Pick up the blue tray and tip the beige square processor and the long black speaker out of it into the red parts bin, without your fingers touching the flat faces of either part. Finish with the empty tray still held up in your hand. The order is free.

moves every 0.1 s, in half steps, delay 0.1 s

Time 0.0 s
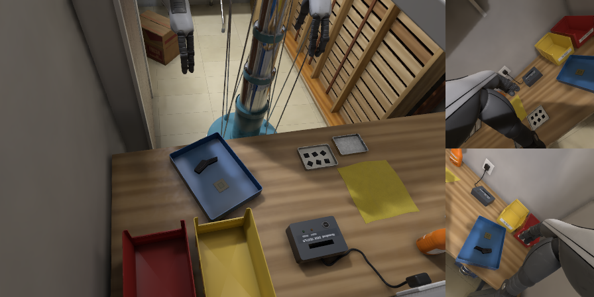C555 R486608406500600500522500402096t515488623i523605624m506606625e446554493 L565599418500600500479500598096t515512623i521394624m504394625e629562465

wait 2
Ri501500500
Ri502500500m501500500
Rm502500500
Rm502500500
hold
Ri501500500
hold
Ri500498501
R504502499500506500500t500505501i500491501m500494500 L504498501
R511506496498514502500t500511501i500486501m500488500 L512498502
R520512494496522501500t500511501i500488500m500488500 L520496504
R526518491496530501500t500513500i500490500m500488500 L527494506
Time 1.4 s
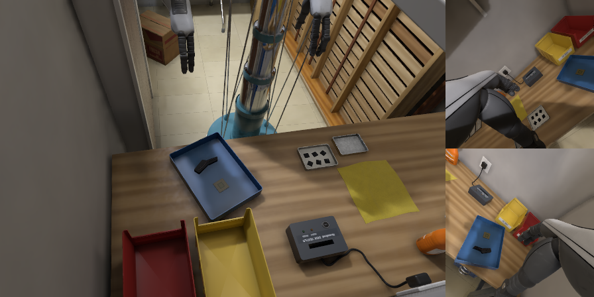C555 R487608405499600499517499401090t515493624i524596626m506601625e448557493 L566598418500600500479500598096t515512623i521394624m504394625e630562465

R531522490496536501500t500512500i500489500m500488500 L531492507
R531524490495538503500t500512500i500489500m500488500 L531492507
R531524490495538503500t500512500i500489500m500488500 L529492506
R531524488495538503500t500511500i500488500m500488500 L529494506
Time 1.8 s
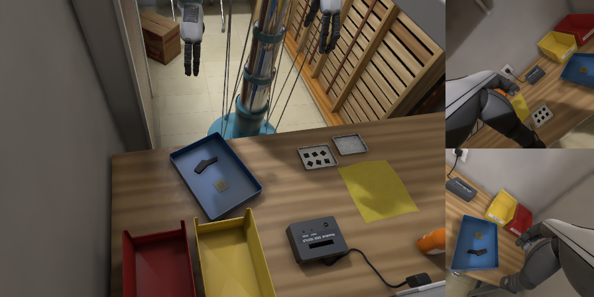C555 R492612403498600497496497400064t515506624i524584626m506587625e463568495 L571597419500600500479500598096t515512623i521394624m504394625e636562466

R533526489495538503500t500510500i500489500m500488500 L531494509
R533528489495536503500t500509500i500494500m500495500e575526491 L531492509
R533530489495536503500t500504500i500497500m500495500e559518482 L531492507
R533530489493536503500t500503500m500497500e550514476 L529492506
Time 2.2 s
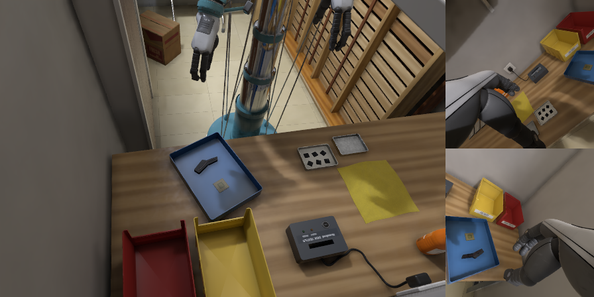C555 R499618401495600494466493406035t515520624i524570626m506572625e481576494 L578595421500600500479500598096t515512623i521394624m504394625e642561469

R533532489496538501500t500499500i500498500m500499500e547512471 L529492506
R533532489496538501500t500507499i500496499m500497499e546508465 L531492507
R535534487495536503500t500503500i500499500m500499500e546506459 L531494507
R540536486495536503500t500505499i500498499m500497499e548504455 L529494506
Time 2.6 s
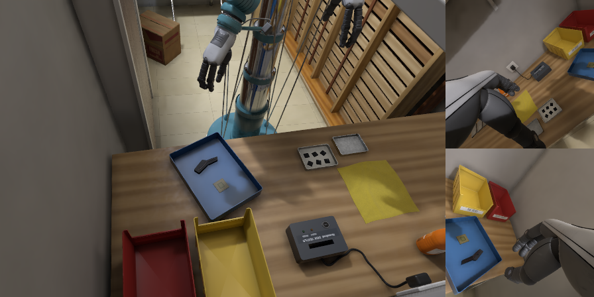C555 R506625398492599492441489420030t515523624i524567625m506569625e492578488 L585593422500600500479500598096t515512623i521394624m504394625e648560471

R538536486496534501500t500499500i500502500m501500500e545500450 L529492506
R535532487496530501500e539496451 L529492506
R533528489496526501500e532494454 L527494506
R529524490498520502500e523494458 L520496504
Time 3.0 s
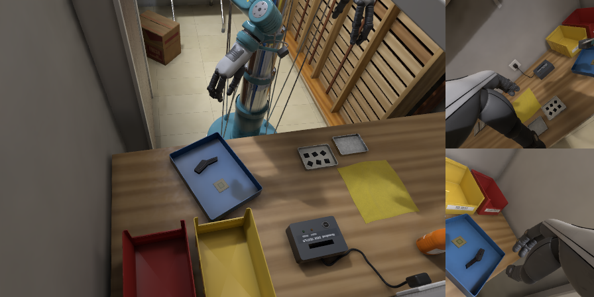C555 R514633395488599491424485437027t515526624i524568625m507568625e501578478 L591592423500600500479500598096t515512623i521394624m504394625e654558473

R520516494498512500500e513494470 L512496502
R507508497e504498489
hold
hold
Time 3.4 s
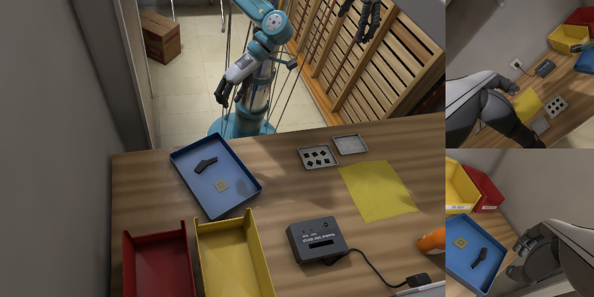C555 R518636394487599491418484445028t515525624i524568625m507568625e505577471 L594591424500600500479500598096t515512623i521394624m504394625e656558475

hold
R500504500e493502494 L500504498
R500514500e484510486 L500514500e491528512
R498526500e486524487 L498528500e483554523
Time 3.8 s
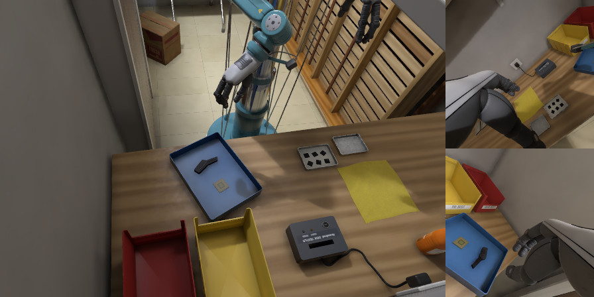C555 R518637394487599491418484445028t515525624i524568625m507568625e504578471 L594591424500600500479500598096t515512623i521394624m504394625e656558474

R500540500e495538495 L498540502e480568528
R500548500e500542498 L500548500e480570528
R502552500e502542498 L502552500e482568527
R500546498e502542498 L500548500e486560519
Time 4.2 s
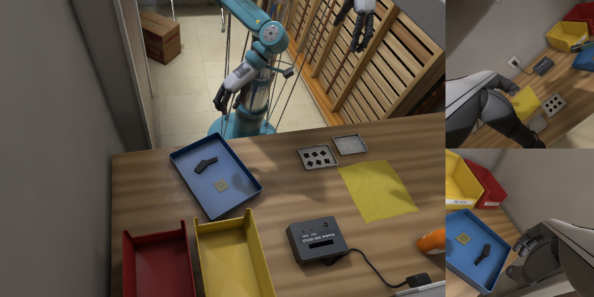C555 R518645394487599491418484445028t515525624i524568625m507568625e502584469 L594599424500600500479500598096t515512623i521394624m504394625e652571480

R500542500e500542498 L500542500e486556516
R500540500e500542500 L500540500e487554514
R500542500e500542500 L500542500e487554514
R500542500e500542500 L500542500e487554514
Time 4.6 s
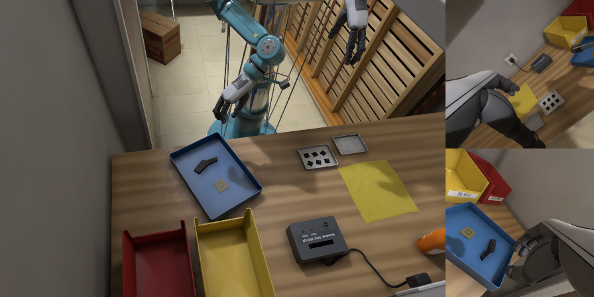C555 R518654394487599491418484445028t515525624i524568625m507568625e503593469 L594609424500600500479500598096t515512623i521394624m504394625e650583484

R500542500e500542500 L500542500e487554514
R500540500e500542500 L500540500e487554512
R500540500e500542500 L500540500e485554511
R500540500e498542500 L500540500e483554513
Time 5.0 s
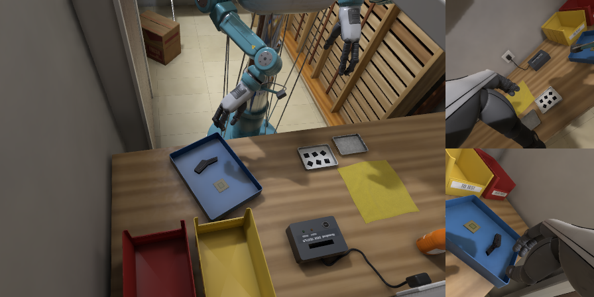C555 R518662394487599491418484445028t515525624i524568625m507568625e503602469 L594617424500600500479500598096t515512623i521394624m504394625e647594487

R500540500e498542500 L500542500e483556515
R500538500e498544500 L500540500e478556516
R500532500e498544502 L500532500e475556513
R500520500e498532502 L500518500e473546513
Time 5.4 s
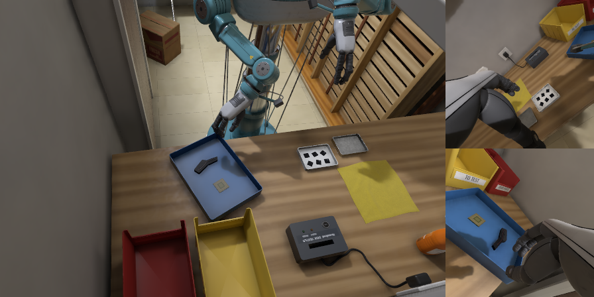C555 R518672394487599491418484445028t515525624i524568625m507568625e502611469 L594627424500600500479500598096t515512623i521394624m504394625e643606490

Le477524512
hold
hold
R500502500
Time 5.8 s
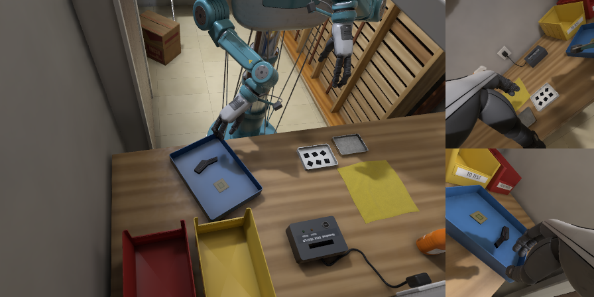C555 R518674394487599491418484445028t515525624i524568625m507568625e502616469 L594629424500600500479500598096t515512623i521394624m504394625e639612492

hold
R500508500t500503500i500496500m499496500
R498526498t500504500e495498485
R499542496i500496500m500496500e495496476
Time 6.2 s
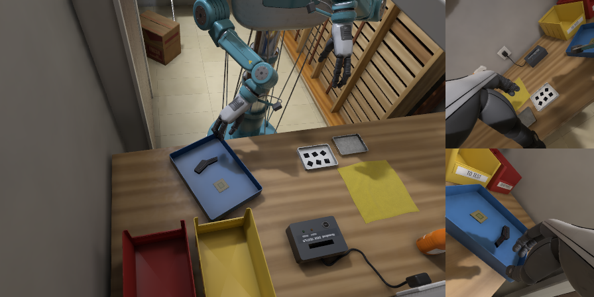C555 R518675394487599491418484445025t515527624i524566625m506566625e502615469 L594629424500600500479500598096t515512623i521394624m504394625e639612492

R497550495t500503500i500496500m500496500e504496480
R498550500t500503500i500496500m500496500e513496486
R500540502500498500500t500503500i500496500m500496500
R502526502t500503500i500496500m500496500
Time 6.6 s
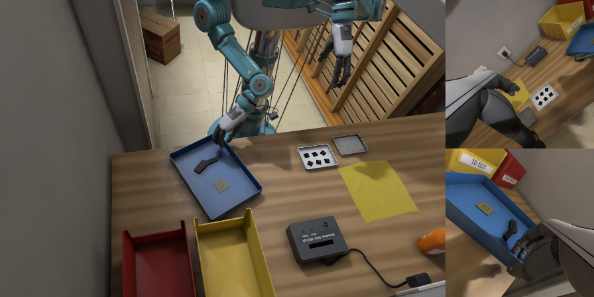C555 R517685393487599491418484445016t515531624i524562625m506561625e503615465 L594629424500600500479500598096t515512623i521394624m504394625e639612492

R500512500t500503500i500496500m500496500
R500504498t500503500i500495500m500496500
Rt500504500i500495500m500495500
Ri500495500m500495500
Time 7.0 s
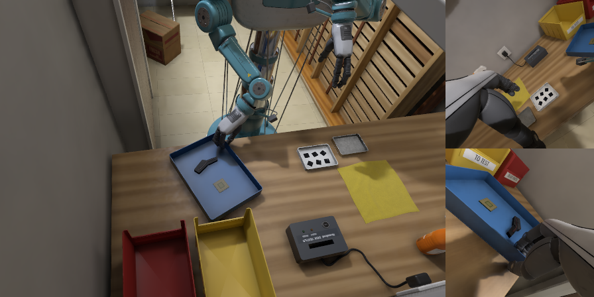C555 R518688393487599491418484444008t516534624i524556625m506557625e504614465 L594629424500600500479500598096t515512623i521394624m504394625e639612492

Rt499504500i500495500m500495500
Rt499504500i500496500m500496500
Rt500504500
Rt501507498i499496498m500496498
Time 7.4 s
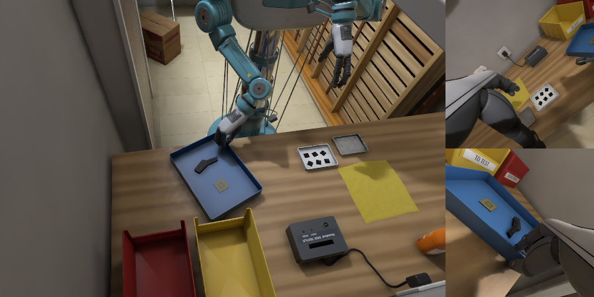C555 R518688393487599491418484444000t515537624i524552626m506552626e504614465 L594629424500600500479500598096t515512623i521394624m504394625e639612492

Rt502518493i497490496m499491495
Rt504528486i496486493m498487491
Rt505528486i496486493m498487492
Ri496486493
Rm496487492
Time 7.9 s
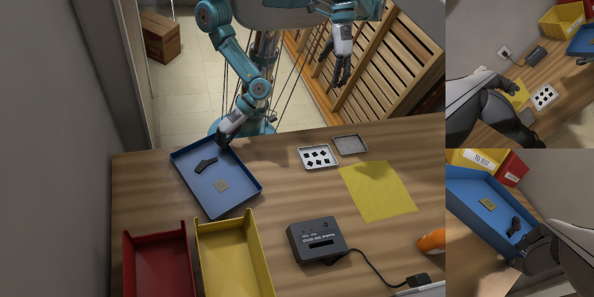C555 R517688393487599491418484444000t516540624i525551625m509551625e504614465 L594629424500600500479500598096t515512623i521394624m504394625e639612492

Rt503527487
hold
Rt502527486i493486493
hold
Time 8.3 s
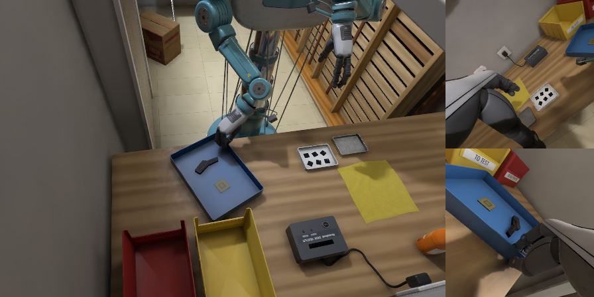C555 R518688393487599491418484445000t517539624i527550625m508551625e504614464 L594629424500600500479500598096t515512623i521394624m504394625e639612492

hold
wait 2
R497490503
R494476507498502500500
R491460512
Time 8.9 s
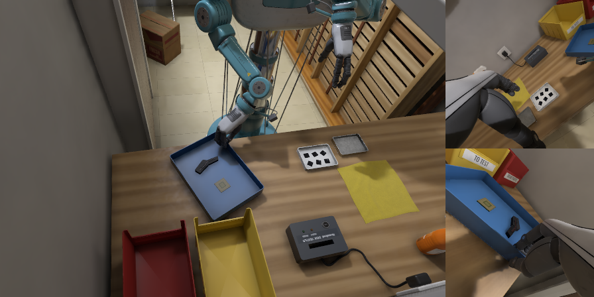C555 R517686393487599491418484445000t516540623i525550625m508551625e503614465 L594629424500600500479500598096t515512623i521394624m504394625e639612492

R489446514500500500500
R481428510505496503500
R476416505511492504500
R468406495517484508500e453494490
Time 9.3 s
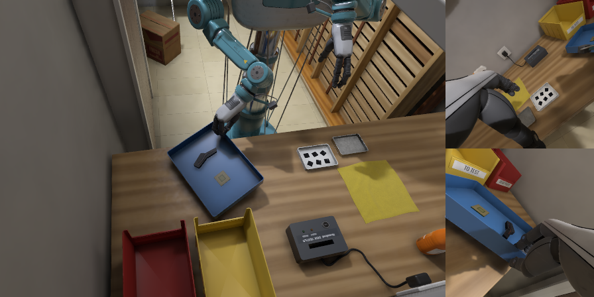C555 R514674396486599493419485443000t516540623i525550625m508551625e497615470 L594629424500600500479500598096t515512623i521394624m504394625e639612492

R466402487523478509500e450488473
R466408478525476509500e457484460
R465416474525476509500
R465424470525474509500
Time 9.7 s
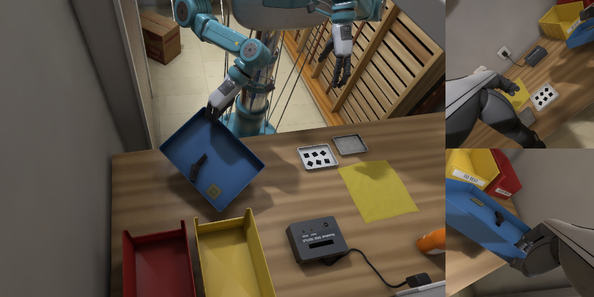C555 R507654394481598507430491429000t515540623i525550625m508551625e488613466 L594629424500600500479500598096t515512623i521394624m504394625e639612492

R468430467525472509500
R469434465525472509500
R467436462523472509500
R469438463523470507500
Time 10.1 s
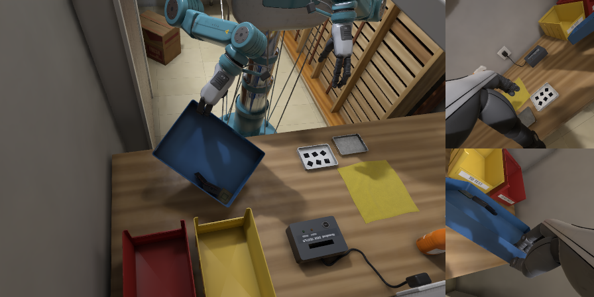C555 R499639387471594520446502416000t515540623i525550625m508552625e482608455 L594629424500600500479500598096t515512623i521394624m504394625e639612492

R469440461521470507500
R468442458519470506500
R466442456519470506500
R467442452519468506500
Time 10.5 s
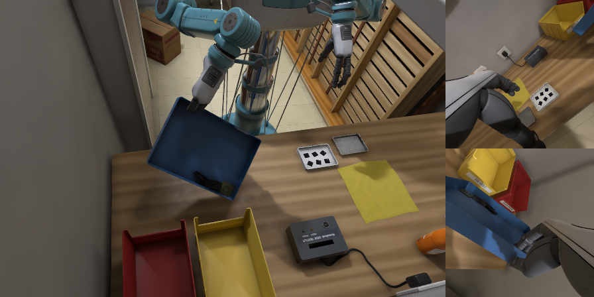C555 R492626379461588528465514407000t515540623i525550625m508552625e477601445 L594629424500600500479500598096t515512623i521394624m504394625e639612492

R468442450517466506500
R466442448515466505500
R465444445515466505500
R465444442513466505500
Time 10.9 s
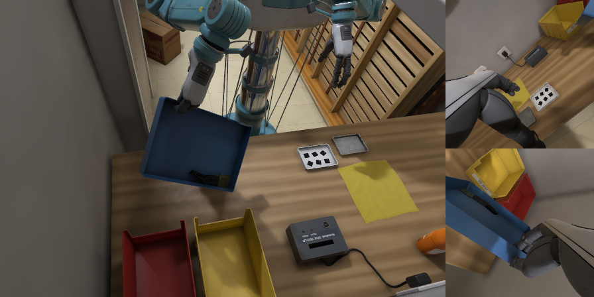C555 R484614368451582529488526404000t515540623i525550625m508552625e473591435 L594629424500600500479500598096t515512623i521394624m504394625e639612492

R464442437511464506500
R465442433507464506500
R464442431505464505500
R464444427503462507500
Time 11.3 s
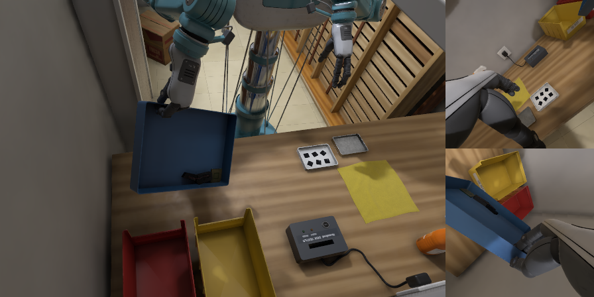C555 R476602354441578521511534406000t515540623i525550625m508552625e472580427 L594629424500600500479500598096t515512623i521394624m504394625e639612492

R466446421500462510500
R464448417498464512500
R467450415494464511500
R472456418492468510500
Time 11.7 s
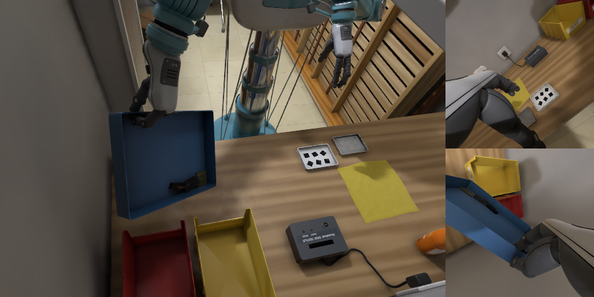C555 R469592339432573507530536412000t515540623i525550625m508552625e473569420 L594629424500600500479500598096t515512623i521394624m504394625e639612492

R478466428490474510500
R484476439490480510500
R490482451490484508500
R495488464493490505500
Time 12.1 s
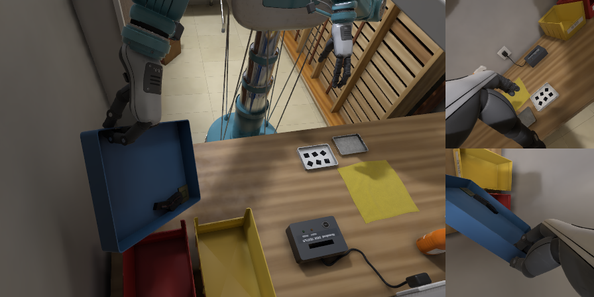C555 R463584322427567488545534417000t515540623i525550625m508552625e478559415 L594629424500600500479500598096t515512623i521394624m504394625e639612492

R499492477495494503500
R499496487
hold
hold
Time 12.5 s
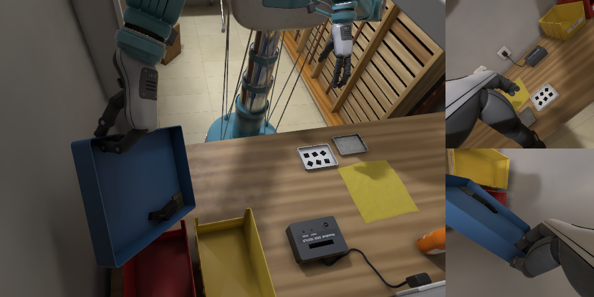C555 R462582317426565484547533418000t515540623i525550625m508552625e481554413 L594629424500600500479500598096t515512623i521394624m504394625e639612492

hold
R502494492497498505500
R502490482493494513500
R503488474490492520500
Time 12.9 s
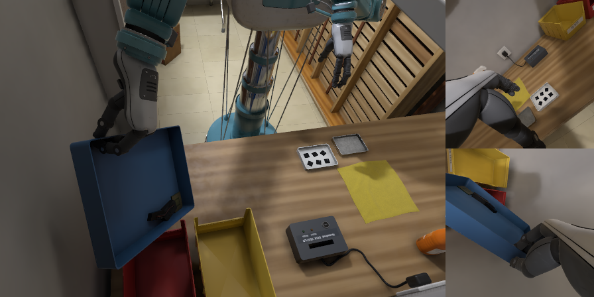C555 R462581316424563482547533418000t515540623i525550625m508552625e482554413 L594629424500600500479500598096t515512623i521394624m504394625e639612492

R502492472487492524500
R504496472486490528500
R507502475484488529500
R510510480483488531500
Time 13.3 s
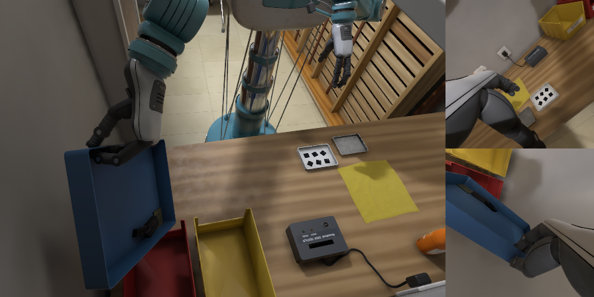C555 R462579310416545472546535418000t515540623i525550625m508552625e485555412 L594629424500600500479500598096t515512623i521394624m504394625e639612492

R512514484483490531500
R513518488484490529500
R514520493486490526500
R513522497489490524500
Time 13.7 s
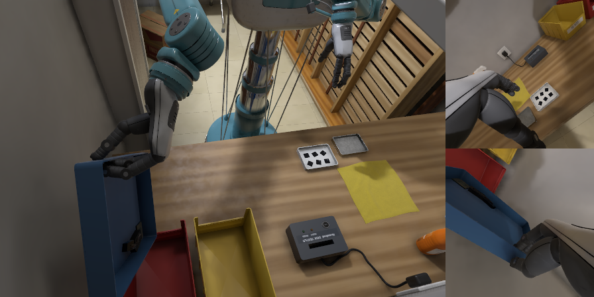C555 R465582306411522461545535418000t515540623i525549625m509553625e484561414 L594629424500600500479500598096t515512623i521394624m504394625e639612492

R513520499489492522500
R514520501487492522500
R516520503488492520500
R515520505490492520500
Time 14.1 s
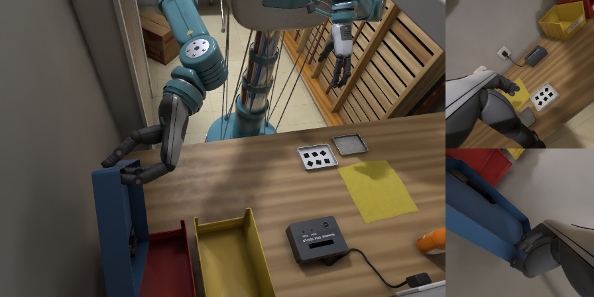C555 R468586306411504454544536418000t515540623i525549624m509553625e484568416 L594629424500600500479500598096t515512623i521394624m504394625e639612492

R517518506490492520500
R521520508490492520500
R522520511490494520500
R524518511490494520500
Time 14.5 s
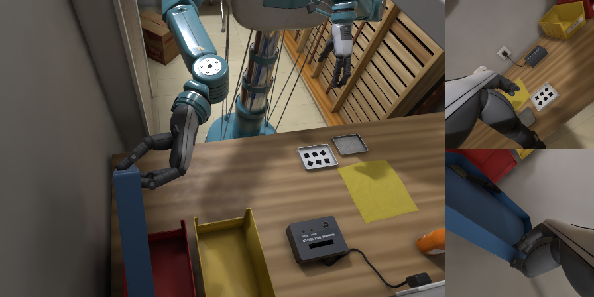C555 R472589307415487449543536418000t515540623i525549624m509553625e483573418 L594629424500600500479500598096t515512623i521394624m504394625e639612492

R526520512490492520500
R528518514490492520500
R527520516490494520500
R529518516488494520500
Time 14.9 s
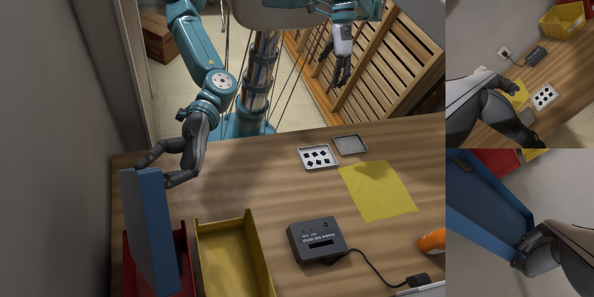C555 R478593309421471447542536417000t514540623i525549624m509553625e484577420 L594629424500600500479500598096t515512623i521394624m504394625e639612492

R529518516490492520500
R529516516490492520500
R529516516490494520500
R531518519487494522500
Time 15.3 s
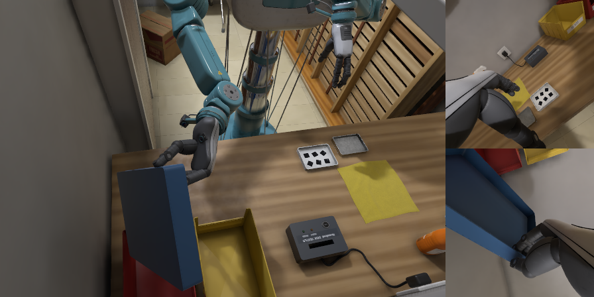C555 R484596313429456445542536417000t514540623i525548624m509553625e486581422 L594629424500600500479500598096t515512623i521394624m504394625e639612492

R534518522487492524500
R534518522489492522500
R530518521490492520500
R525516518490494518500
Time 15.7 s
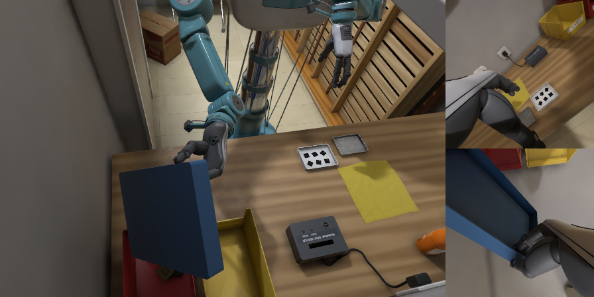C555 R492599317440441446540536416000t514540623i525548624m509553625e490585424 L594629424500600500479500598096t515512623i521394624m504394625e639612492

R523514515490494516500
R516510512494496511500
R510508508496498507500
R503504505
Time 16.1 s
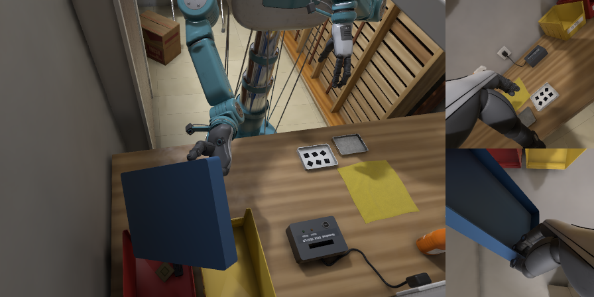C555 R497602320449432447540535415000t514540623i525548624m509553625e494587424 L594629424500600500479500598096t515512623i521394624m504394625e639612492

hold
hold
hold
R497478503503500497500
R495454505508500490500e421486506
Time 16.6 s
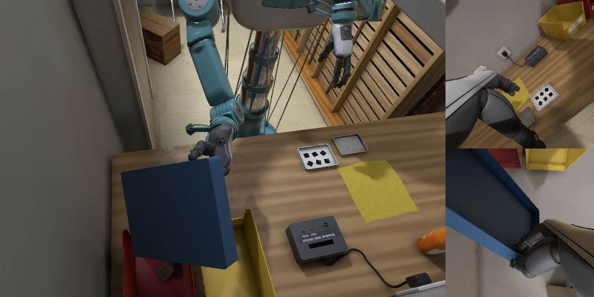C555 R497602320449432447540536415000t514540623i525548624m509553625e495587425 L594629424500600500479500598096t515512623i521394624m504394625e639612492

R492432510512502482500e410478508
R495424515515502477500
R500424520518502473500
R503432523518504471500
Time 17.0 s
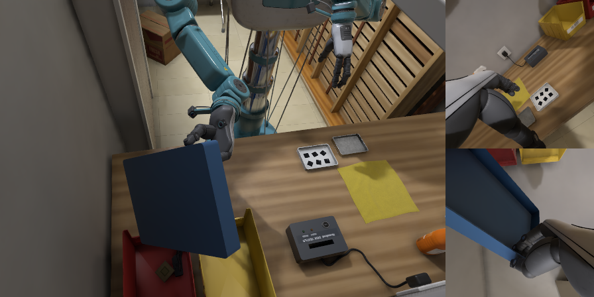C555 R495591322441444442543538418000t514540623i525548624m509553625e478584426 L594629424500600500479500598096t515512623i521394624m504394625e639612492

R503446525518504471500
R504458528519504469500
R506470528517506469500
R508478528517508469500
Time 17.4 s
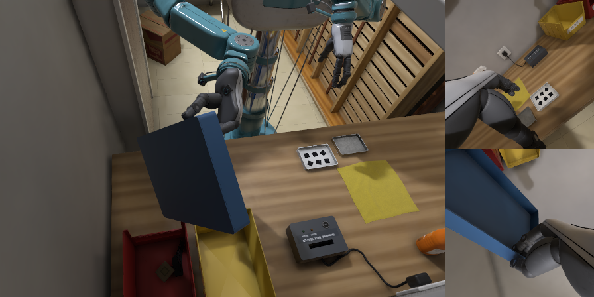C555 R495580327429467437550539423000t514540623i525548624m509553625e470580428 L594629424500600500479500598096t515512623i521394624m504394625e639612492

R510488531517508469500
R512496531517506469500
R511504533515508468500e500496498
R511508533515508468500e502498498
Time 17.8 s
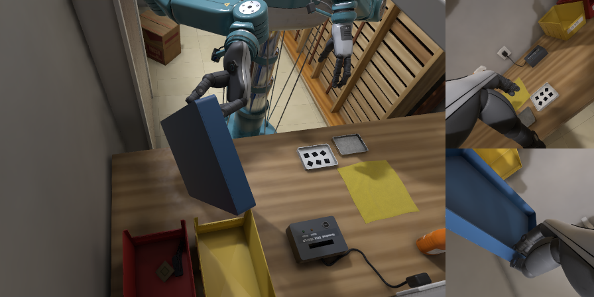C555 R497578334421492439555537425000t514540623i525548624m509553625e470579427 L594629424500600500479500598096t515512623i521394624m504394625e639612492

R512512531513508466500
R512518531513510466500
R511522533513510466500
R513526535513510466500
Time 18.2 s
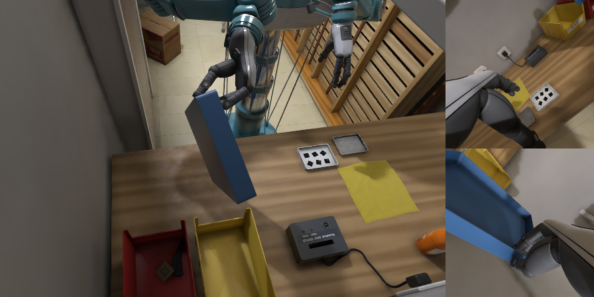C555 R499581340419515443559532425000t514540623i525548624m509553625e470580428 L594629424500600500479500598096t515512623i521394624m504394625e639612492

R513530535511508466500
R513534533511508466500
R513536533509510465500
R513538533509510465500
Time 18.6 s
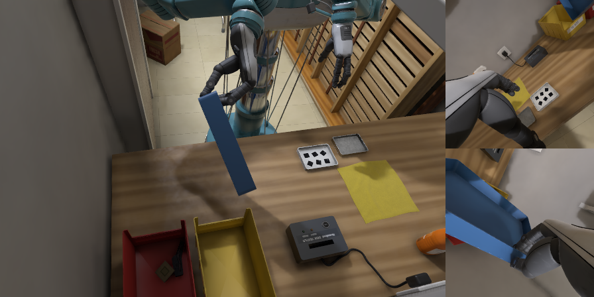C555 R502589349424543452561523424000t514540623i525548624m509553625e471584430 L594629424500600500479500598096t515512623i521394624m504394625e639612492

R513540533509510465500
R515542536509508465500
R515544536507508465500
R513546535507508465500
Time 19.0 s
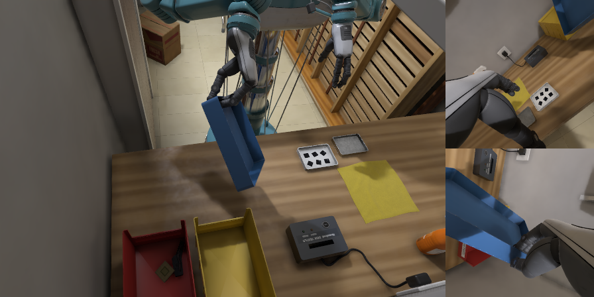C555 R506599356435564460560512421000t514540623i525549624m509553625e471589435 L594629424500600500479500598096t515512623i521394624m504394625e639612492

R513546533507508465500
R511546533506508464500
R511548533506506462500
R513548535506506462500
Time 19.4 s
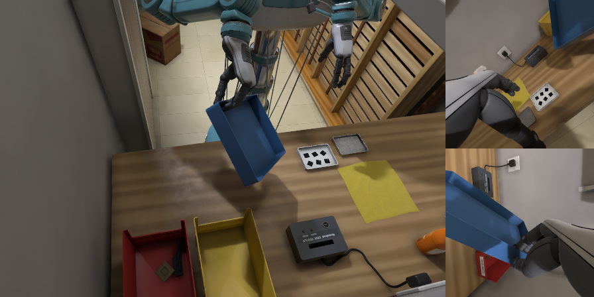C555 R509609364451581467557501418000t514540623i525549624m509553625e469596443 L594629424500600500479500598096t515512623i521394624m504394625e639612492

R513548535504506464500
R511550533504506464500
R511548533502504462500
R511548533502504462500
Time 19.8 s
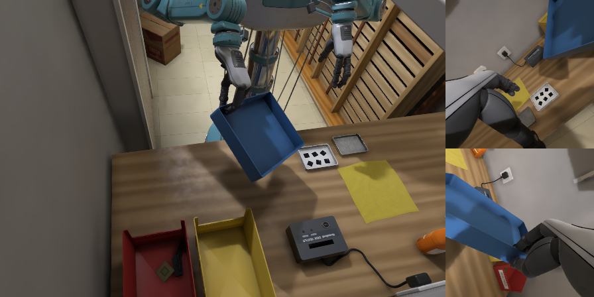C555 R513620371474592472552489415000t514540623i525549624m509553625e466601455 L594629424500600500479500598096t515512623i521394624m504394625e639612492

R511548533502504464500
R512546531502504464500
R510542529501502465500
R507536524500500469500
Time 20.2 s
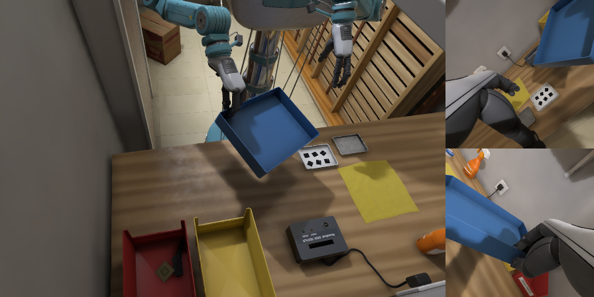C555 R516631378499596473545477414000t514540623i525549624m509553625e464605469 L594629424500600500479500598096t515512623i521394624m504394625e639612492

R506526520501500478500
R505518513499500484500
R503510507500500490500
hold
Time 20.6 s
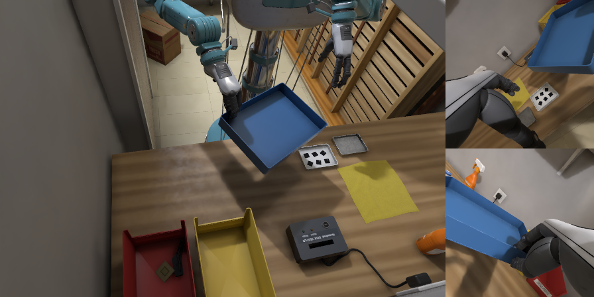C555 R518636382514595474541470414000t514540623i525549624m509553625e463606477 L594629424500600500479500598096t515512623i521394624m504394625e639612492

hold
hold
hold
hold
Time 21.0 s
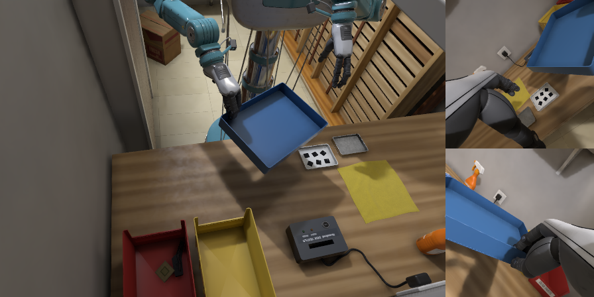C555 R519637383517595474540469414000t513540623i525549624m509553625e463605477 L594629424500600500479500598096t515512623i521394624m504394625e639612492

hold
hold
hold
hold
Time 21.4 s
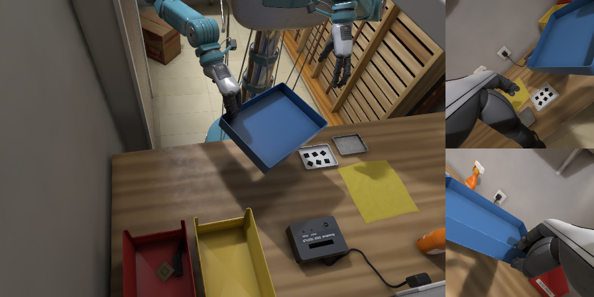C555 R519637383516595474540469414000t513540623i525549624m509553625e463605477 L594629424500600500479500598096t515512623i521394624m504394625e639612492

hold
hold
hold
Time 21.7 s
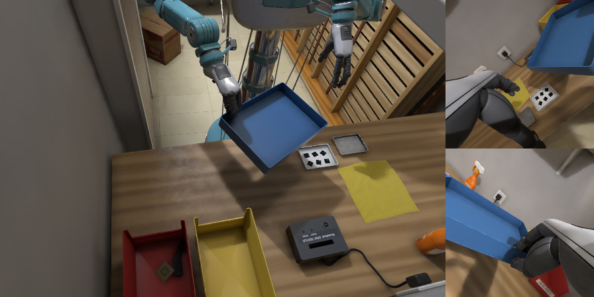C555 R519637383516595474540469414000t513540623i525549624m509553625e463605477 L594629424500600500479500598096t515512623i521394624m504394625e639612492

hold
hold
hold
hold
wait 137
done
